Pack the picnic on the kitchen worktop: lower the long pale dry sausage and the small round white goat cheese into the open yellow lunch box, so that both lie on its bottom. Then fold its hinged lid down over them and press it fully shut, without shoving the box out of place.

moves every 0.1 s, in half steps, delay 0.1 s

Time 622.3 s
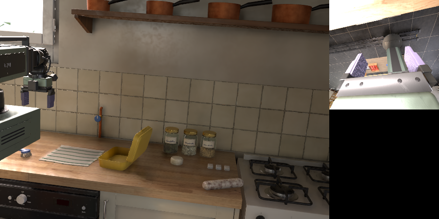C511 R379574596500600500599500486094e380525571

hold
B500496500
B500487500
B500474500
B500462500
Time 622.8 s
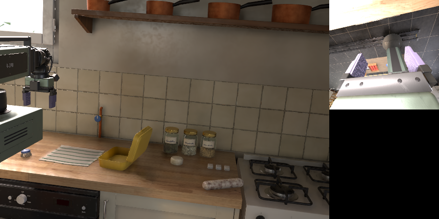C511 R384574595501600500599500486094e385525570

B500452500
B500445499
B500440499
B500439500
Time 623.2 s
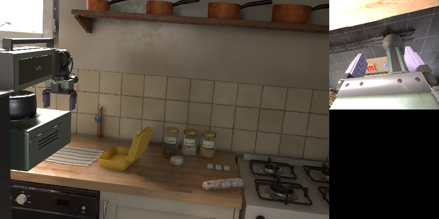C511 R405574592500600500599500485094e402525568

B501440500
B501444500
B500451500
B500460500
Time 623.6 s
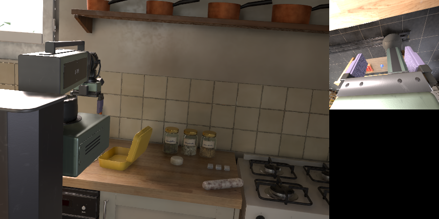C511 R434574588500600500599500485094e434525563

B500470499
B500482499
hold
hold
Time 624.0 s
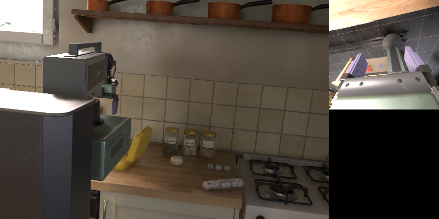C511 R443574587500600500599500485094e443525562

hold
hold
hold
hold
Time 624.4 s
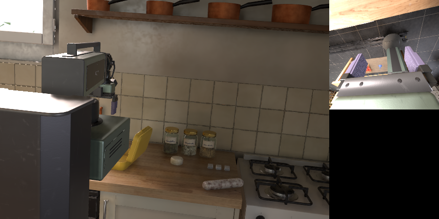C511 R442574587500600500599500485094e443525562

R526500504500506500464
R558500506500514500500
R581500509500518500500
R595500511500522500500
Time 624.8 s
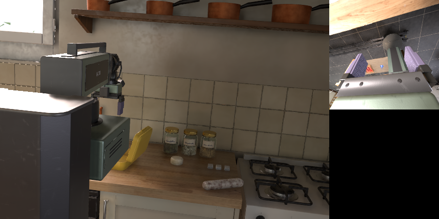C511 R454574588500600500597500477094e452525564

R601500513500524500500
R603500512501524498500
R603500512499524497500
R603500512499524497500
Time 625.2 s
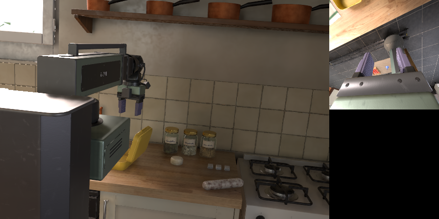C511 R476574591500600500591500459058e471525567

R602500514501524498500
R603500512500524500500
R605500513500524500500
R604500515501524498500
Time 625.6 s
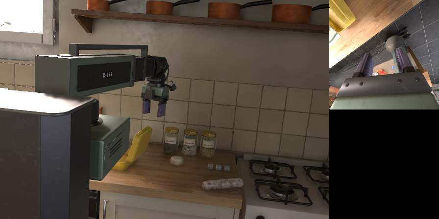C511 R499574594499600500582501443058e490525571

R602500514499524497500
R603500512499524497500
R605500513501524498500
R603500512501524498500
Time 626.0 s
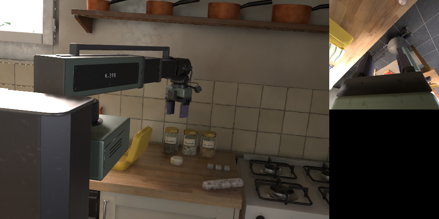C511 R522574597500600500570500429058e510525576

R603500512500524500500
R602500514500524500500
R602500514501524498500
R603500512499524497500
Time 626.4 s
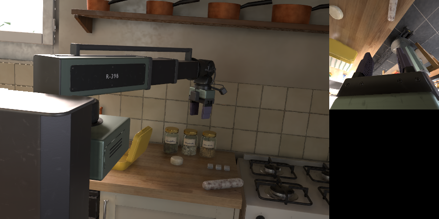C511 R545574600500600500556501417058e531525580

R603500512498524499500
R599500512500522500500
R578500510501518498500
R553500507501514498500
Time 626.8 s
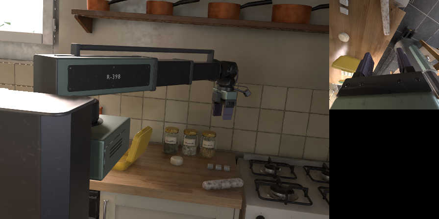C511 R566574603500600500541500409058e550525584

R533500505501508498500
R519500501500504500500
R509500499
hold
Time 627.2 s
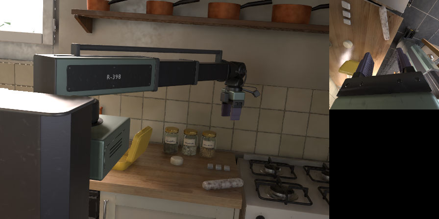C511 R571574603500600500537500407058e555525585

R500500500
hold
hold
R500502500
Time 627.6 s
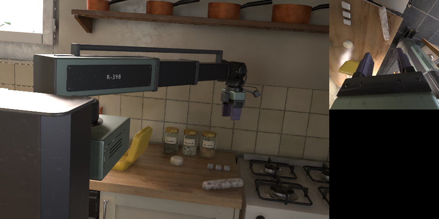C511 R571574603500600500537500407058e555525585

R500510500e500510500
R500520500e500520500
R499530502e500530500
R499538502e500538500
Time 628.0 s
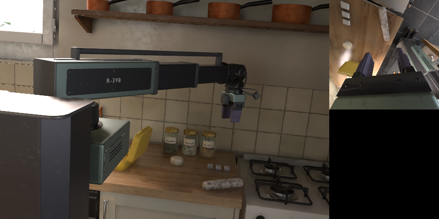C511 R571577603500600500537500407058e555527585

R500546500e500542500
R500554500e500542500
R500556500e500542500
R500554500e500542500
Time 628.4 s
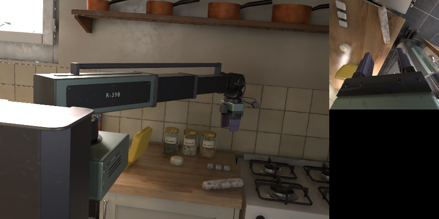C511 R571588604500600500537500407058e555539585

R500556500e500542500
R500556500e500542500
R500558500e500542500
R500556500e500542500
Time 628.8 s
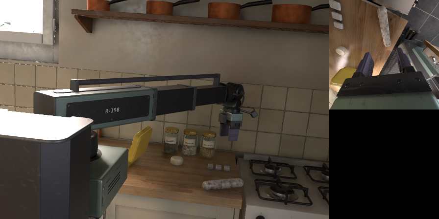C511 R571596604500600500537500407058e555546585

R500556500e500542500
R500556500e500542500
R500554500e500542500
R500556500e500542500
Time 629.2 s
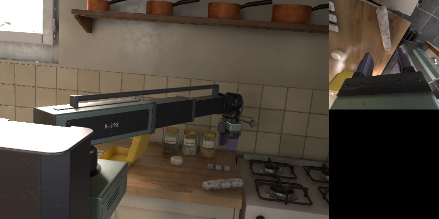C511 R571608604500600500537500407058e555559585

R500556500e500542500
R500556500e500542500
R500554500e500542500
R500556500e500542500
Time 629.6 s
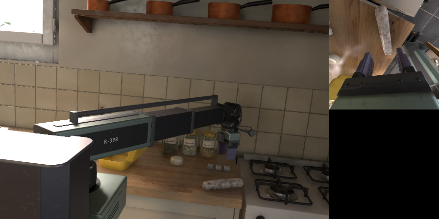C511 R571618604500600500537500407058e555569585

R500556500e500542500
R500552500e500542500
R500546500e500542500
R500534500e500534500
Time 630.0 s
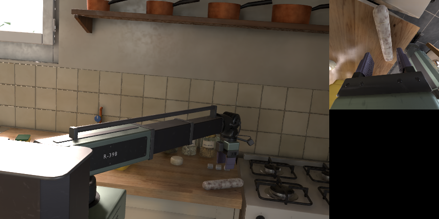C511 R571628604500600500537500407058e555579585

R500518500e500518500
hold
R500500500
hold
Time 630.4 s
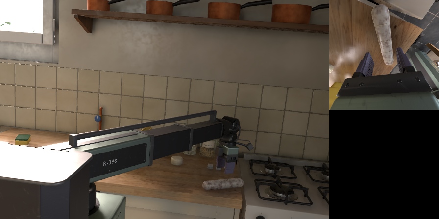C511 R571630604500600500537500407058e555581585

hold
R502502496500502500500
R503502493
R502500494
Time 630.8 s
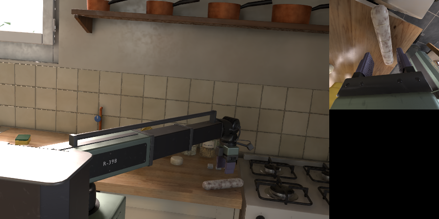C511 R572630603500600500536500407058e555581585

hold
hold
R500504500
R500516500e498516499
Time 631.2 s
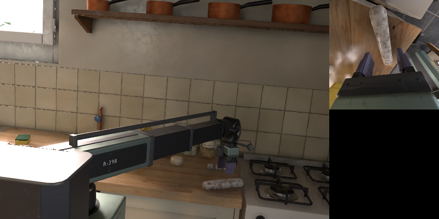C511 R572630603500600500536500407058e555581584

R500534500e498532499
R500548500e498542499
R500554500e498544499
R500554500e498542499
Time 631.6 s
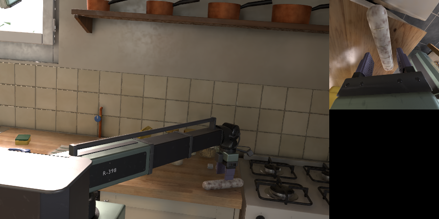C511 R572639603500600500536500407058e555590584

R500552500e498542499
R500540500e498540499
R500522500e498522499
hold
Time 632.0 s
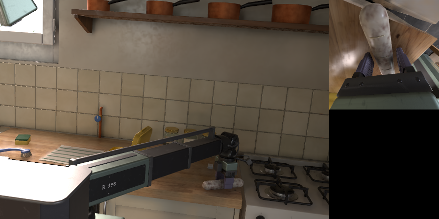C511 R572647603500600500536500407058e555598584

hold
hold
hold
R500500500501502498496
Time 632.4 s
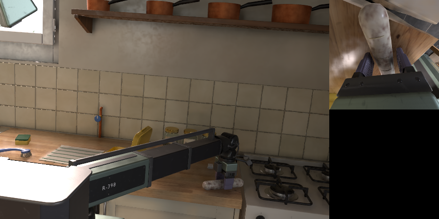C511 R572647603500600500536500407058e555598584

hold
R500500500500500500500
hold
R500500500500500500496
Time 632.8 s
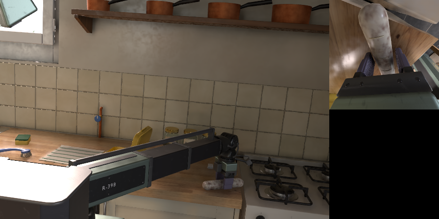C511 R572647603500600500536500407054e555598584

hold
R500500500500500500496
hold
R500500500500500500496
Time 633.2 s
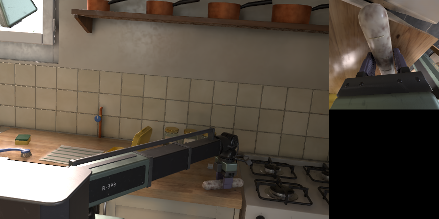C511 R572647603500600500535500407046e555598584

hold
R500500500500500500496
hold
R500500500500500500496
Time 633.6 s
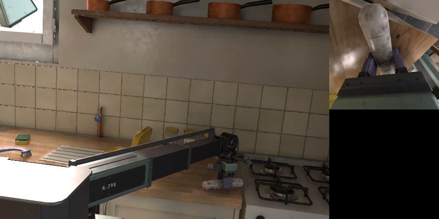C511 R572647603500600500536500407040e555598584

hold
hold
hold
R500496500
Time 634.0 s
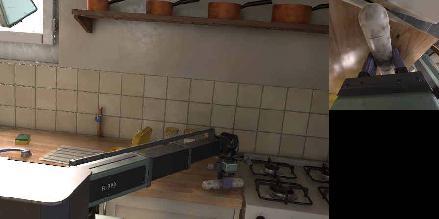C511 R572647603500600500536500407040e555598584

R500484500e500484500
R501468498e500468500
R501454498e500460500
R500446500e500456500
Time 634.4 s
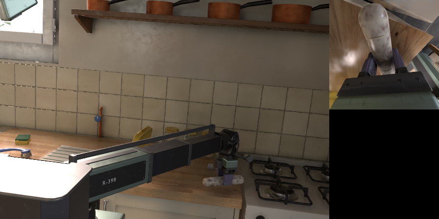C511 R572641602500600500535500407040e555592584

R498444499e500456500
R498448499e500458500
R500458500e502460501
hold
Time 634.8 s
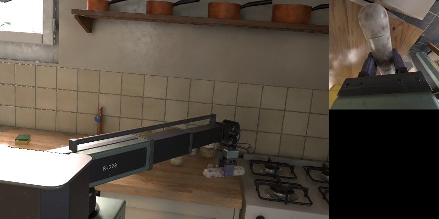C511 R572631602500600500535500407040e555582584

hold
hold
R473500493499496502500
R444500484499492502500
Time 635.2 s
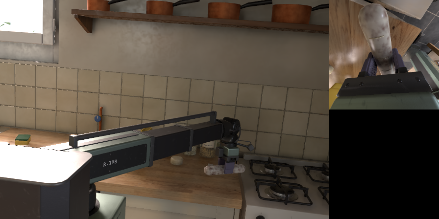C511 R571631602500600500536500407040e555582584

R420498478500488500500
R407500475500486500500
R400500476500486500500
R398500475500486500500
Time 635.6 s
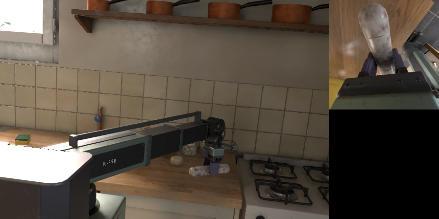C511 R550630596500600500546500411040e534582577

R399500478499484502500
R398500480499484502500
R397500482500486500500
R397500483500486500500
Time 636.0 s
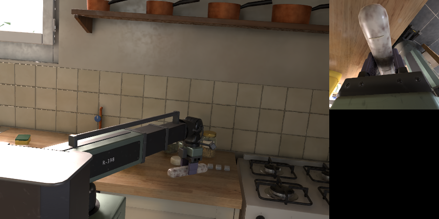C511 R530631592500600500555500416040e519582572

R398500486499484502500
R397500488499484502500
R397500492501486503500
R396500494501486503500
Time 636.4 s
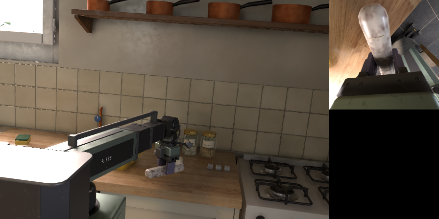C511 R507630589500600500564500423040e498582567

R397500499500486500500
R395500502500486500500
R396500507499484502500
R398500512499484502500
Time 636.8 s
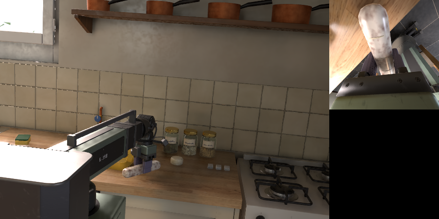C511 R483630588500600500572500431040e478582565

R398500521500486500500
R399500530502486501500
R403500540501486503500
R408500551499484502500
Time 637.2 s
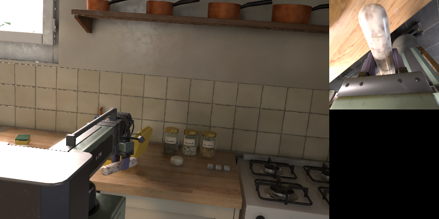C511 R458630594500600500581500441040e456582570

R419500566499484502500
R431500578499486502500
R449500592502486501500
R467500601502484501500
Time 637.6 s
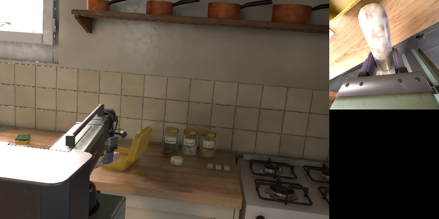C511 R443630610500600500587500451040e443582586

R485500606500484500500
R500500606500486500500
R512500607502486501500
R522500604502486501500
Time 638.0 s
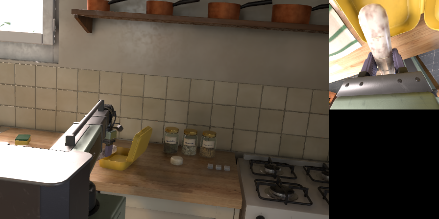C511 R441630631500600499592500460040e441582603

R530500601500486500500
R534500596500486500500
R529500577502488501500
R524500553502492501500
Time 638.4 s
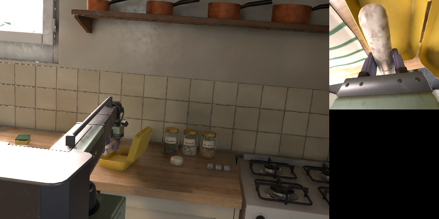C511 R448631654499600500596500471040e448582629

R515498532
R508500518501498498500
R503500508
R501500503500498500500
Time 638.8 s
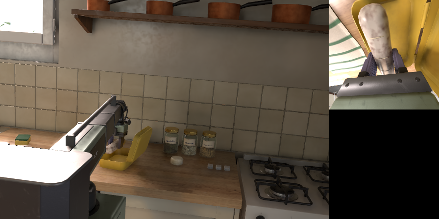C511 R450631659500600500596500474040e449582634

hold
hold
hold
R502500501500502500500
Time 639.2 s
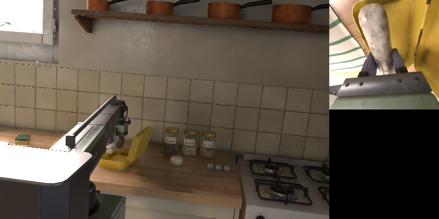C511 R450630659500600500597500474040e450582634

R504500502
hold
hold
hold
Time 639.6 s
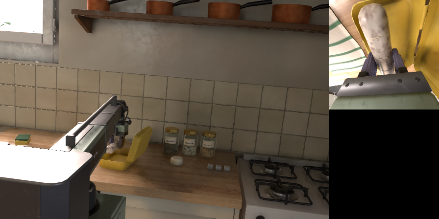C511 R451630659500600500596500473040e450582635

hold
hold
R500510500e500512500
R500526500e500528500
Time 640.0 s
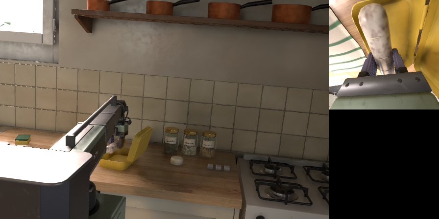C511 R451631659500600500596500473040e450582635

R500542500e500538500
R500550500e500544500
R500552500e500544500
R500548500e500542500
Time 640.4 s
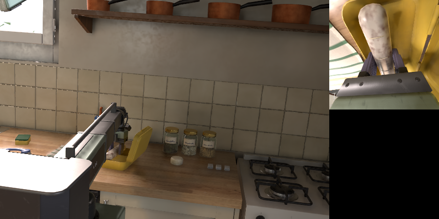C511 R451639659500600500596500473040e450589635

R500540500e500540500
Re500522500
R500504500
hold
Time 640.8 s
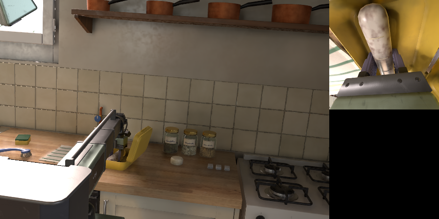C511 R451646659500600500596500473040e450597635

hold
R500500500500500500510
R500500500500500500508
hold
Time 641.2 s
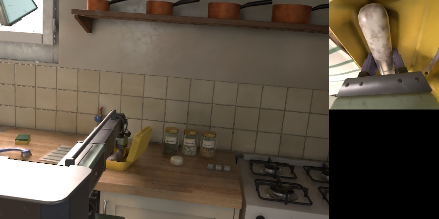C511 R451646659500600500596500473040e450597635

hold
hold
hold
hold
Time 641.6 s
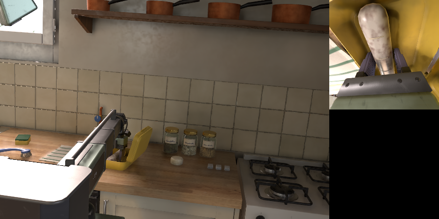C511 R451646659500600500596500473048e450597635

hold
R500500500
R500492500e500492500
R500480500e500480500
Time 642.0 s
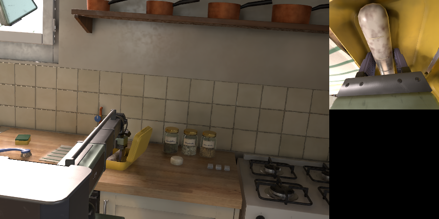C511 R451645660500600500596500473048e450597635

R500470500e500470500
R500460500e500464500
R500450500e500458500
R500444500e500456500
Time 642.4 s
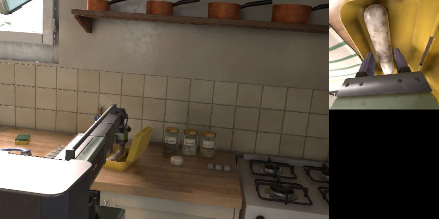C511 R451637659500600500596500473048e450588635

R500444500e500458500
R500444500e500458500
R500444500e500458500
R500442500e500458500
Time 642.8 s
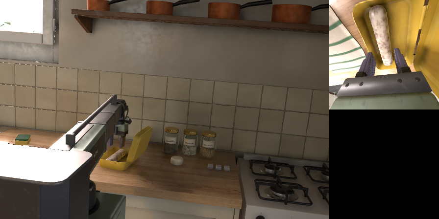C511 R451627659500600500596500473048e450578635

R500444500e500458500
R500444500e500458500
R500444500e500458500
R500444500e500458500
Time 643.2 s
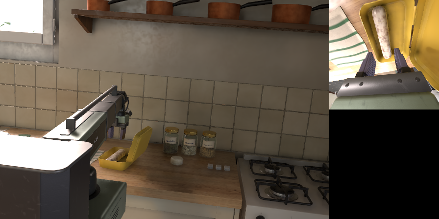C511 R451617659500600500596500473048e450568635

R500444500e500458500
R500444500e500458500
R500444500e500458500
R500444500e500458500
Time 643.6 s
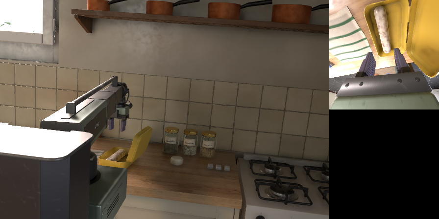C511 R451607659500600500596500473048e450558635

R500448500e500458500
R500454500e500458500
R500466500e500466500
R500484500e500484500
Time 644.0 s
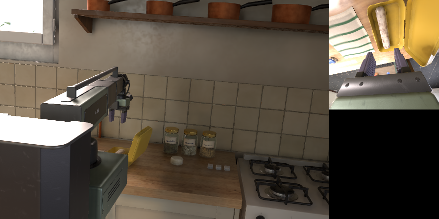C511 R451598659500600500596500473048e450549635

hold
hold
hold
hold
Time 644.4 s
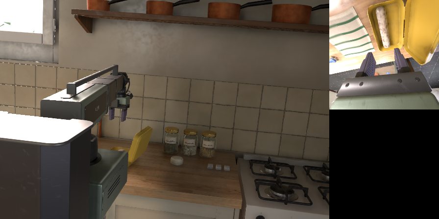C511 R451598659500600500596500473048e450549635

R527500502500508500534
R559500505500518500500
R585500509500526500500
R599500511500530500500
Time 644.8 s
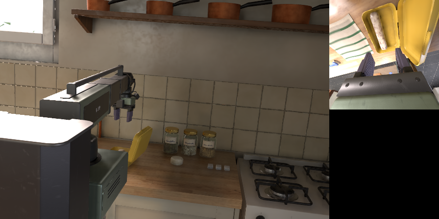C511 R459598660500600500593500465060e456549635

R606500511500532500500
R608500510501532498500
R608500510501532498500
R606500511500532500500
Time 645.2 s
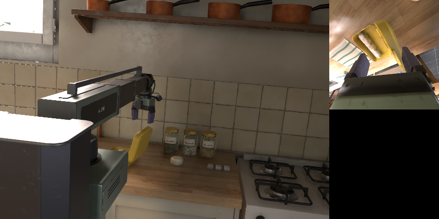C511 R483598663500600500582500443082e476549638

R606500511500532500500
R607500509500532500500
R607500509500532500500
R604500510501530498500
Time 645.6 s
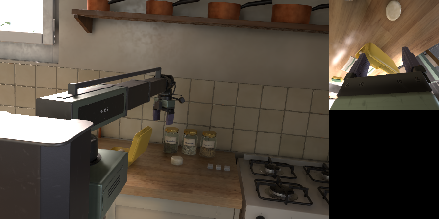C511 R507598665499600500565501424082e497549641

R583500508499524497500
R556500506500518500500
R529500503500510500500
R511500500
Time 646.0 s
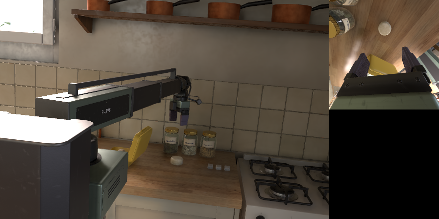C511 R523598667499600500551500414082e514549644

R501500498501500498500
hold
hold
hold
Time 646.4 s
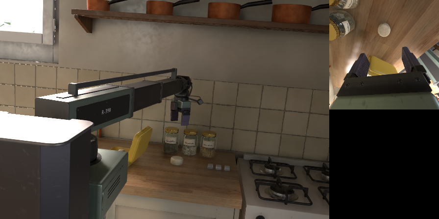C511 R524598667500600500550500414082e515549644

hold
hold
R497500501
hold
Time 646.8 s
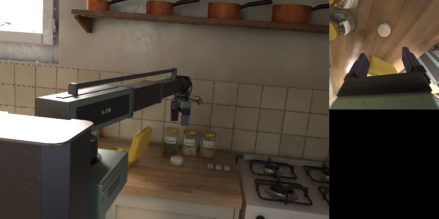C511 R524598667500600500551500414082e515549644

hold
hold
R500504500
R500514500e500514500
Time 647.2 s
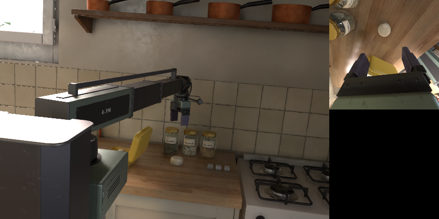C511 R524598667500600500551500414082e515549644

R500526500e500526500
R500540500e500536500
R500550500e500542500
R500556500e500544500
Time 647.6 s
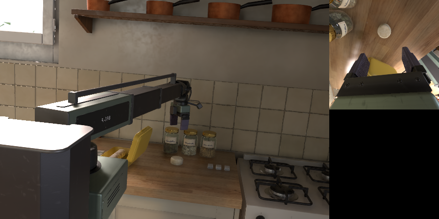C511 R524606667500600500551500414082e515557644

R500556500e500542500
R500556500e500542500
R500554500e500542500
R500556500e500542500
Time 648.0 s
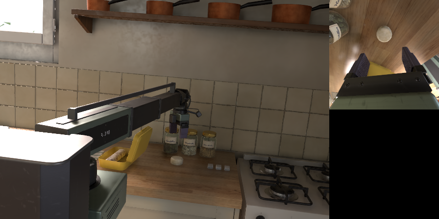C511 R524616667500600500551500414082e515567644

R500554500e500542500
R500556500e500542500
R500556500e500542500
R500552500e500542500
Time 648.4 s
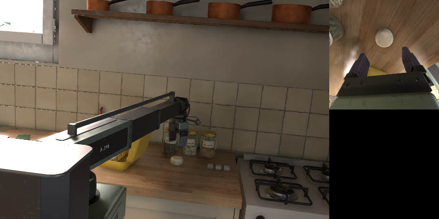C511 R524626667500600500551500414082e515577644

R500544500e500542500
R500530500e500530500
R500512500
hold
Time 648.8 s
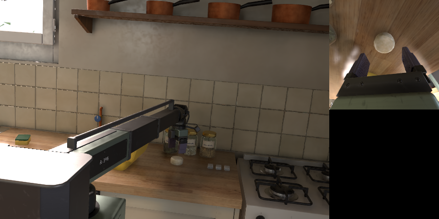C511 R524632667500600500551500414082e515583644

hold
hold
hold
R500506500
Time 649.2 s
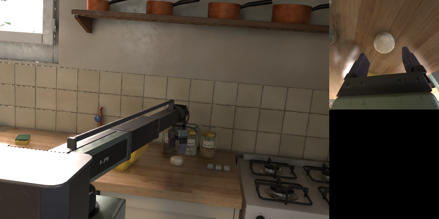C511 R524632667500600500551500414082e515583644

R500518500e500518500
R500536500e500532500
R500548500e500542500
R500554500e500544500
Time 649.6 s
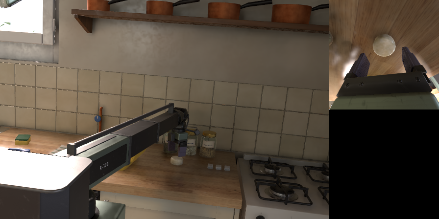C511 R524639667500600500551500414082e515590644

R500552500e500542500
R500544500e500542500
R500530500e500530500
hold
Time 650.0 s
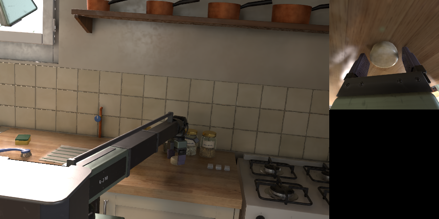C511 R524647667500600500551500414082e515597644

R500498500
hold
hold
R500498500500500500497
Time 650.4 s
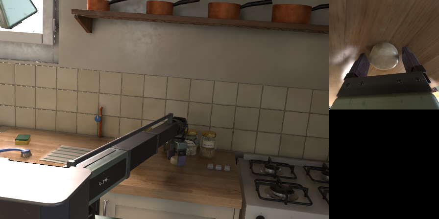C511 R524648667500600500551500414082e515599644

hold
R500500500
hold
R500502500500500500497
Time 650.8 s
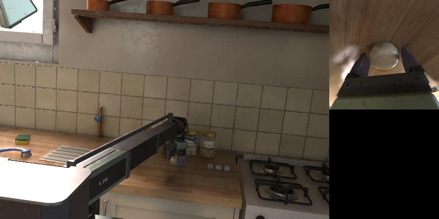C511 R524647667500600500551500414079e515599644

hold
R500500500500500500497
hold
R500498500500500500497
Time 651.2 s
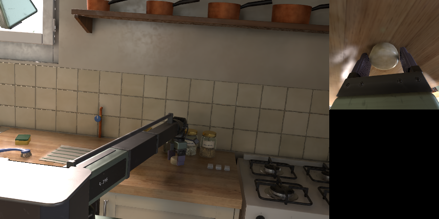C511 R524648667500600500551500414073e515599644

hold
R500500500500500500497
hold
R500502500500500500497
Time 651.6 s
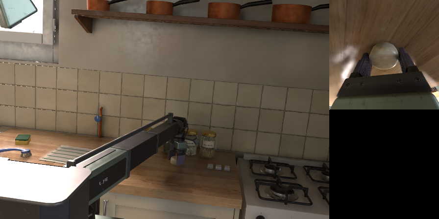C511 R524647667500600500551500414067e515599644

hold
R500500500500500500497
hold
R500498500500500500497
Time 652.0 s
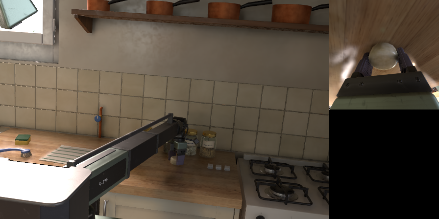C511 R524648667500600500551500414062e515599644

hold
R500500500
R500500500500500500497
hold
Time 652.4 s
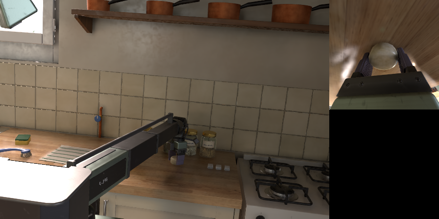C511 R524647667500600500551500414061e515599644

hold
R500498500
R500490500e500490500
R500480500e500480500
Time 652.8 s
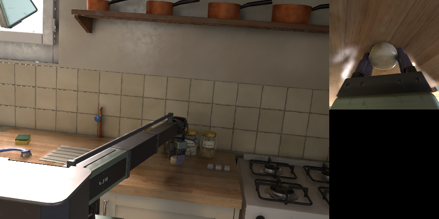C511 R524647667500600500551500414061e515598644

R500468500e500470500
R500458500e500462500
R500450500e500456500
R500444500e500456500
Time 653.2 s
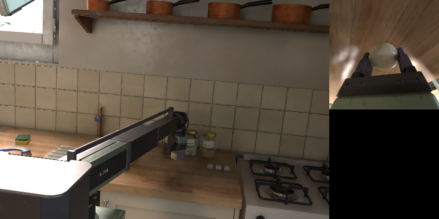C511 R524638667500600500551500414061e515589644

R500444500e500458500
R500442500e500458500
R500444500e500458500
R500444500e500458500
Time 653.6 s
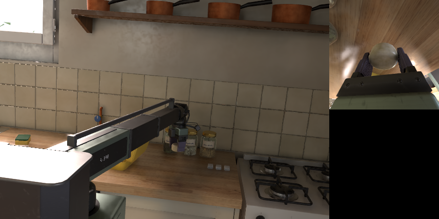C511 R524629667500600500550500414061e515582644

R500442500e500458500
R500442500e500458500
R500444500e500458500
R498442499e500458500
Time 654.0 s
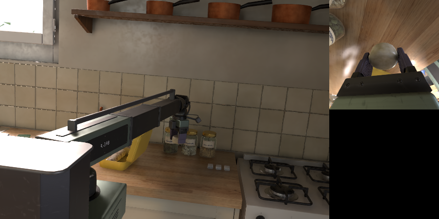C511 R524619667500600500551500414061e515572644

R498444499e500458500
R500444500e500458500
R500442500e502458501
R500444500e500458500
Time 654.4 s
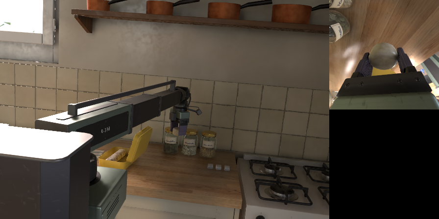C511 R524609667500600500551500414061e515562644

R500444500e500458500
R500446500e500458500
R500452500e500458500
R500464500e500464500
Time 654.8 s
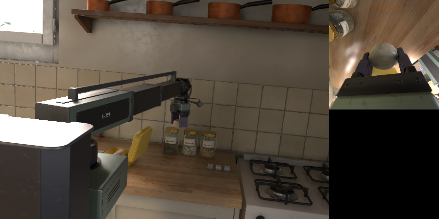C511 R523599667500600500551500414061e515552644

R500480500e500480500
hold
hold
R478500495500508500500
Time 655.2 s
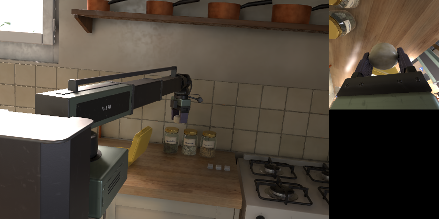C511 R524596667500600500551500414061e515547644

R452500491500518500500
R429500488500526500500
R419500486500530500500
R413500486499532502500
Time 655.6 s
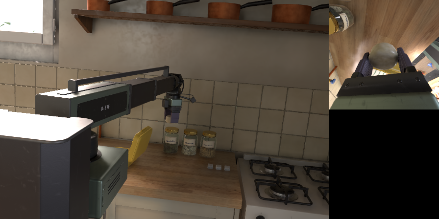C511 R509596665500600500534500406061e502547641

R411500485499532502500
R414500484500532500500
R413500486500532500500
R413500486500532500500
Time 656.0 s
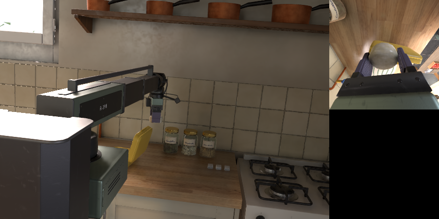C511 R489596661500600500509500400061e484547637

R413500486500532500500
R411500485500532500500
R415500485499532502500
R434500488499526502500
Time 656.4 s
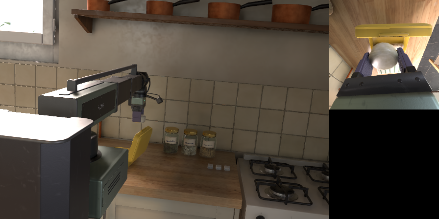C511 R470596657500600500484500401061e467547633

R454500492500518500500
R469500496500510500500
R484500498500506500500
R494500500
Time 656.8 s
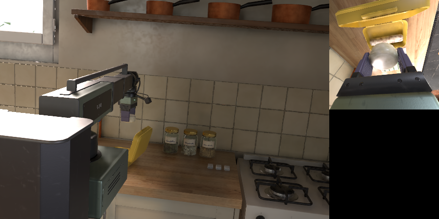C511 R463596656500600500474500403061e461547632

R498500499
R498500499
hold
hold
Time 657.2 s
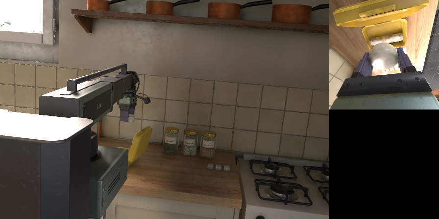C511 R462596656500600500474500404061e460547631

hold
R500502500
R500510500e502510501
R500520500e502522501
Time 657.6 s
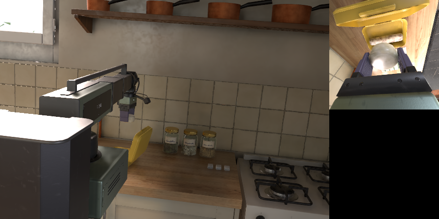C511 R462596656500600500474500404061e460547631

R500532500e502532501
R500542500e502540501
R500550500e502544501
R500556500e502544501
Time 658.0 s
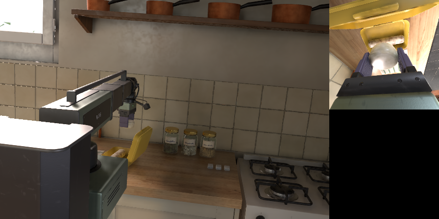C511 R462604656500600500474500404061e460554631

R500556500e502542501
R500554500e502542501
R500556500e500542500
R500556500e500542500
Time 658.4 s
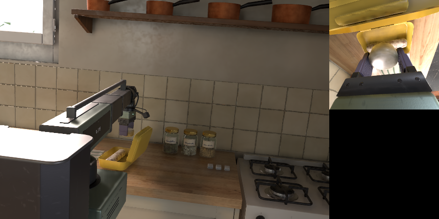C511 R462615656500600500474500404061e460566631

R500554500e500542500
R500554500e500542500
R500556500e500542500
R500554500e500542500
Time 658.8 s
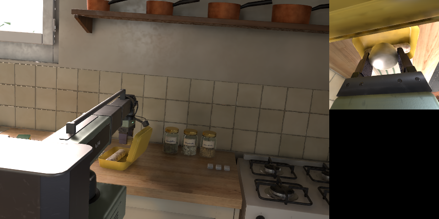C511 R462625656500600500474500404061e460576631

R500556500e500542500
R500554500e500542500
R500556500e500542500
R500554500e500542500
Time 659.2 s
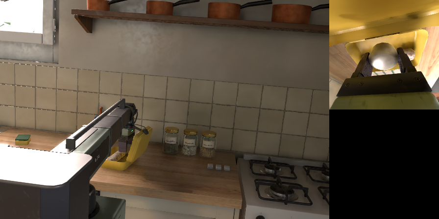C511 R462635656500600500474500404061e460586632

R500554500e500542500
R500552500e500542500
R500544500e500542500
R500530500e500530500
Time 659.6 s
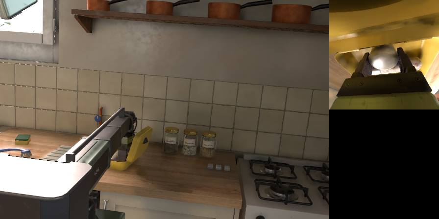C511 R462645656500600500474500404061e460596632

R500512500e500514500
hold
hold
R500500500500500500510
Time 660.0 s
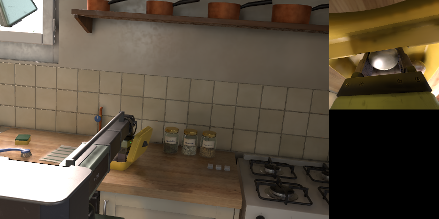C511 R462647656500600500474500404061e460598632

hold
hold
hold
hold
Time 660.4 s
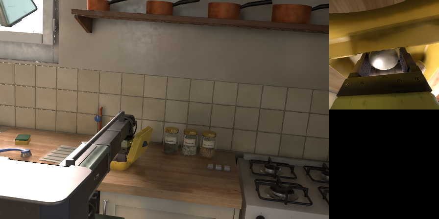C511 R462646656500600500474500404071e460598632

hold
R500500500
R500494500
R500484500e503484499
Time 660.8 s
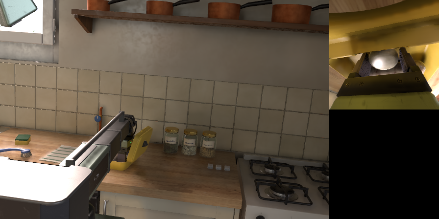C511 R462646656500600500474500404071e460597632

R500470500e503470499
R500460500e501462498
R500452500e501458498
R500444500e501458498
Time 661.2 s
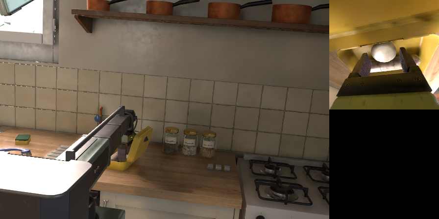C511 R462638656500600500474500404071e460589632

R500444500e501458498
R500442500e501458498
R500444500e501458498
R500446500e501458498
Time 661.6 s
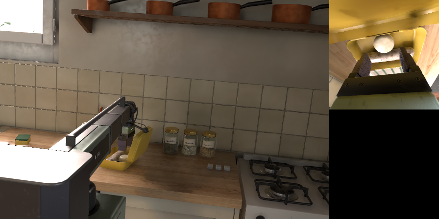C511 R462628656500600500474500404071e460579632

R500444500e501458498
R500444500e501458498
R500444500e501458498
R500444500e501458498
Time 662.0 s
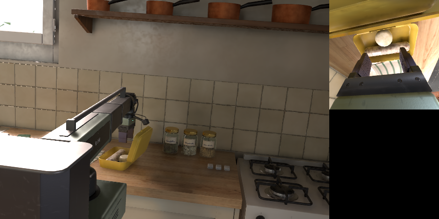C511 R462619656500600500474500404071e460572632

R500444500e501458498
R500444500e501458498
R500446500e501458498
R500446500e501458498
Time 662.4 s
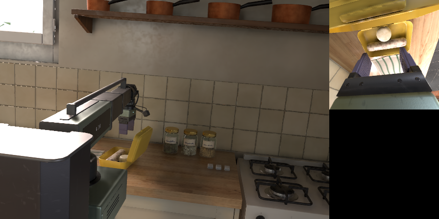C511 R462608656500600500474500404071e460559632

R500452500e501458498
R500462500e500462500
R500478500e500478500
hold
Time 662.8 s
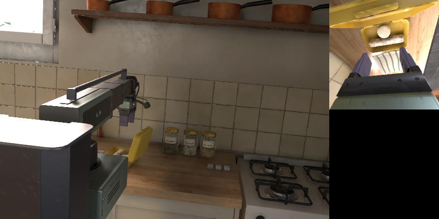C511 R462600656500600500474500404071e460551632

hold
hold
hold
R523500492503500510523
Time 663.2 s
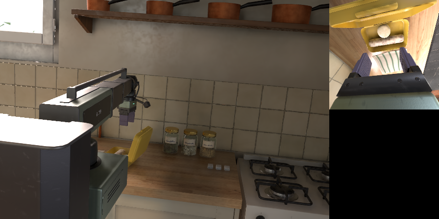C511 R462600656500600500474500404071e460551632

R550498484505500519500
R576496477506500526500
R588492476508500529500
R593490473509500532500
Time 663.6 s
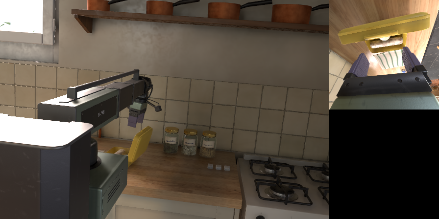C511 R475600653485599504474500404091e474551627

R589486474509502532500
R571486479507502525500
R551488486506500518500
R532492491503500510500
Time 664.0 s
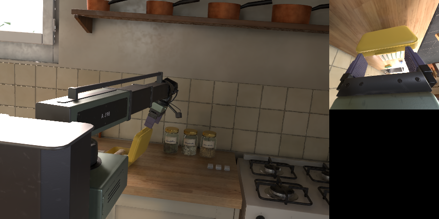C511 R493597647463592510473500404094e503552619

R518496494500500504500
R507498499
R503500499
R500500500500500500500
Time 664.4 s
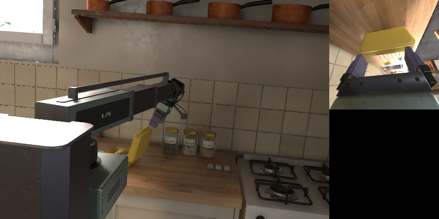C511 R496596647461591511473500404094e506551618

hold
R500500500
hold
hold
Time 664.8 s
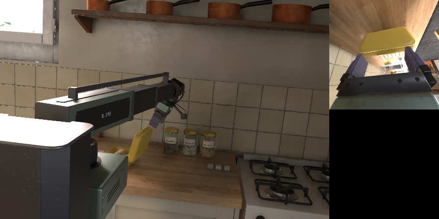C511 R496596647461591511473500404094e506551618

hold
R500504500
R500518500e500518500
R500534500e500534500
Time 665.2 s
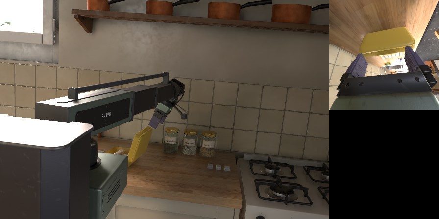C511 R496597647461591511473500404094e506552618

R500548500e498542499
R500554500e496544500
R500554500e496544500
R500552500e498542499
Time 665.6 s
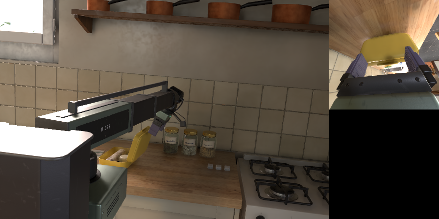C511 R496608647462592510473500404094e506563619

R500544500e503542499
R500528500e503530499
hold
hold
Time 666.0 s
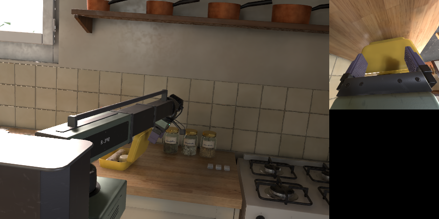C511 R496614647461591511473500404094e506569618

hold
hold
R488500504
R475500507
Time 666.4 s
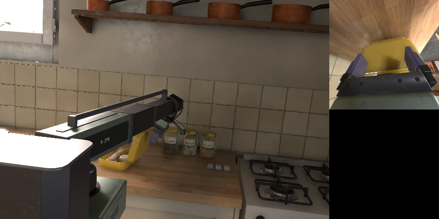C511 R495614647461591511473500404094e505569619

R468500510
R463500511
R458500513502500501500
R453500513
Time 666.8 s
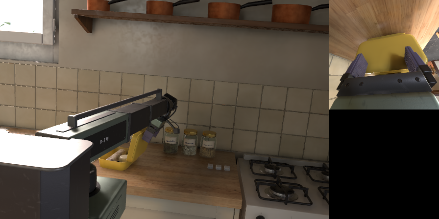C511 R487614649461591511473500404094e498569621

R453500513
R453500513
R453502513
R453502513
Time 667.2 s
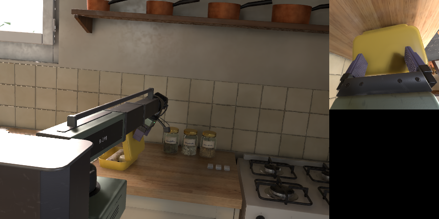C511 R477614652461591511473500404094e491569622

R459504511499500493500
R463508511496500488500
R456510512494500482500
R448512516492500477500
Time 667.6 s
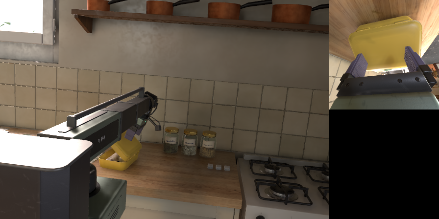C511 R467615655469595509473500404094e477569626

R444512516493500475500
R444510516493500475500
R446508517493500475500
R446506515495500476500
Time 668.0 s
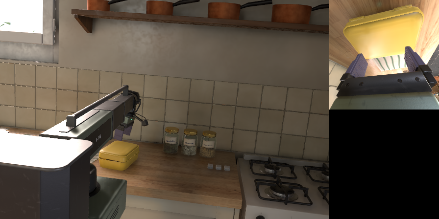C511 R454618658488599503473500404094e458569632

R456504512495500481500
R468502509496500488500
R482500506499500493500
R490500503500500496500
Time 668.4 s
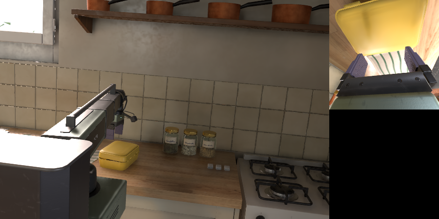C511 R447618660499600501473500404094e447569635

R496500500499500497500
hold
hold
hold
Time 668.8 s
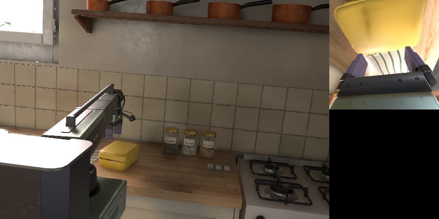C511 R446618660500600500473500404094e446569636

hold
R500500500
R500510500e500510500
R500526500e500526500
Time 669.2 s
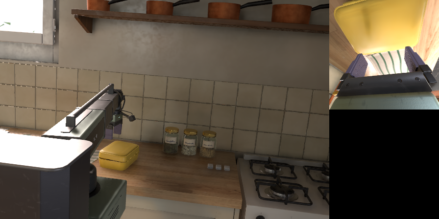C511 R446619660500600500473500404094e446570636

R499542502e500538500
R499548502e500542500
R500548500e500544500
R500538500e500538500
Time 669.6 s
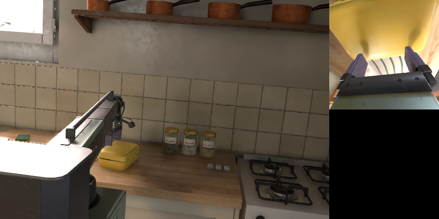C511 R446627661500600500473500404094e446577636

R500522500e500522500
hold
hold
hold
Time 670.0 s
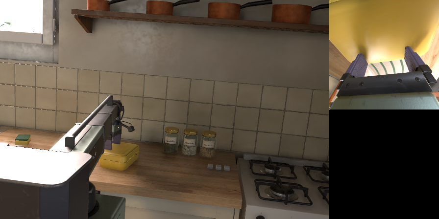C511 R446631660500600500473500404094e446582636

R502496501e501494498
R502482501e501480498
R501464498e501466498
R501450498e501458498
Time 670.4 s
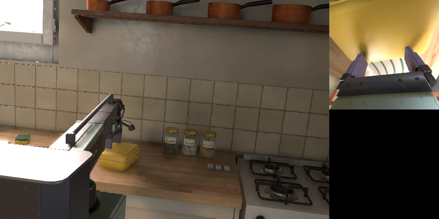C511 R446628661500600500473500404094e446580636

R500444500e500456500
R500444500e500456500
R500444500e500458500
R500444500e500458500
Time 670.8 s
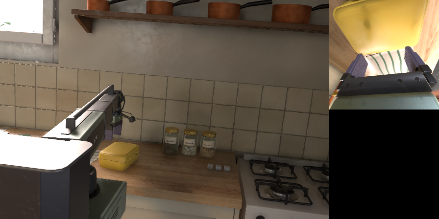C511 R446618660500600500473500404094e446570636

R500446500e500458500
R500456500e500458500
R500474500e499474502
hold
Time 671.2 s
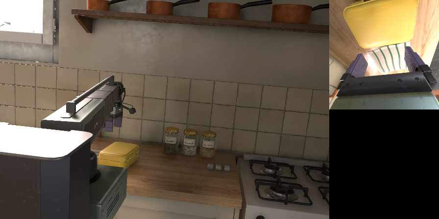C511 R446608660500600500473500404094e446559636

hold
hold
hold
hold
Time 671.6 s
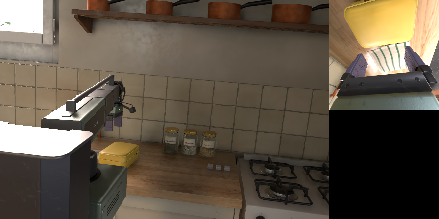C511 R446608660500600500473500404094e446560636

hold
hold
hold
hold
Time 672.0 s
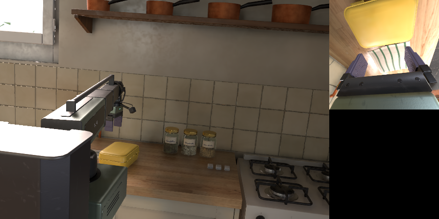C511 R446608660500600500473500404094e446560636

hold
hold
hold
hold
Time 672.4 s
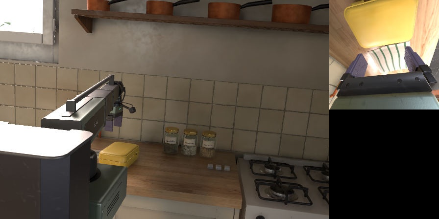C511 R446608660500600500473500404094e446560636

hold
hold
hold
hold
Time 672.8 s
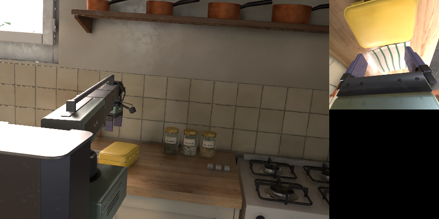C511 R446608660500600500473500404094e446560636

done
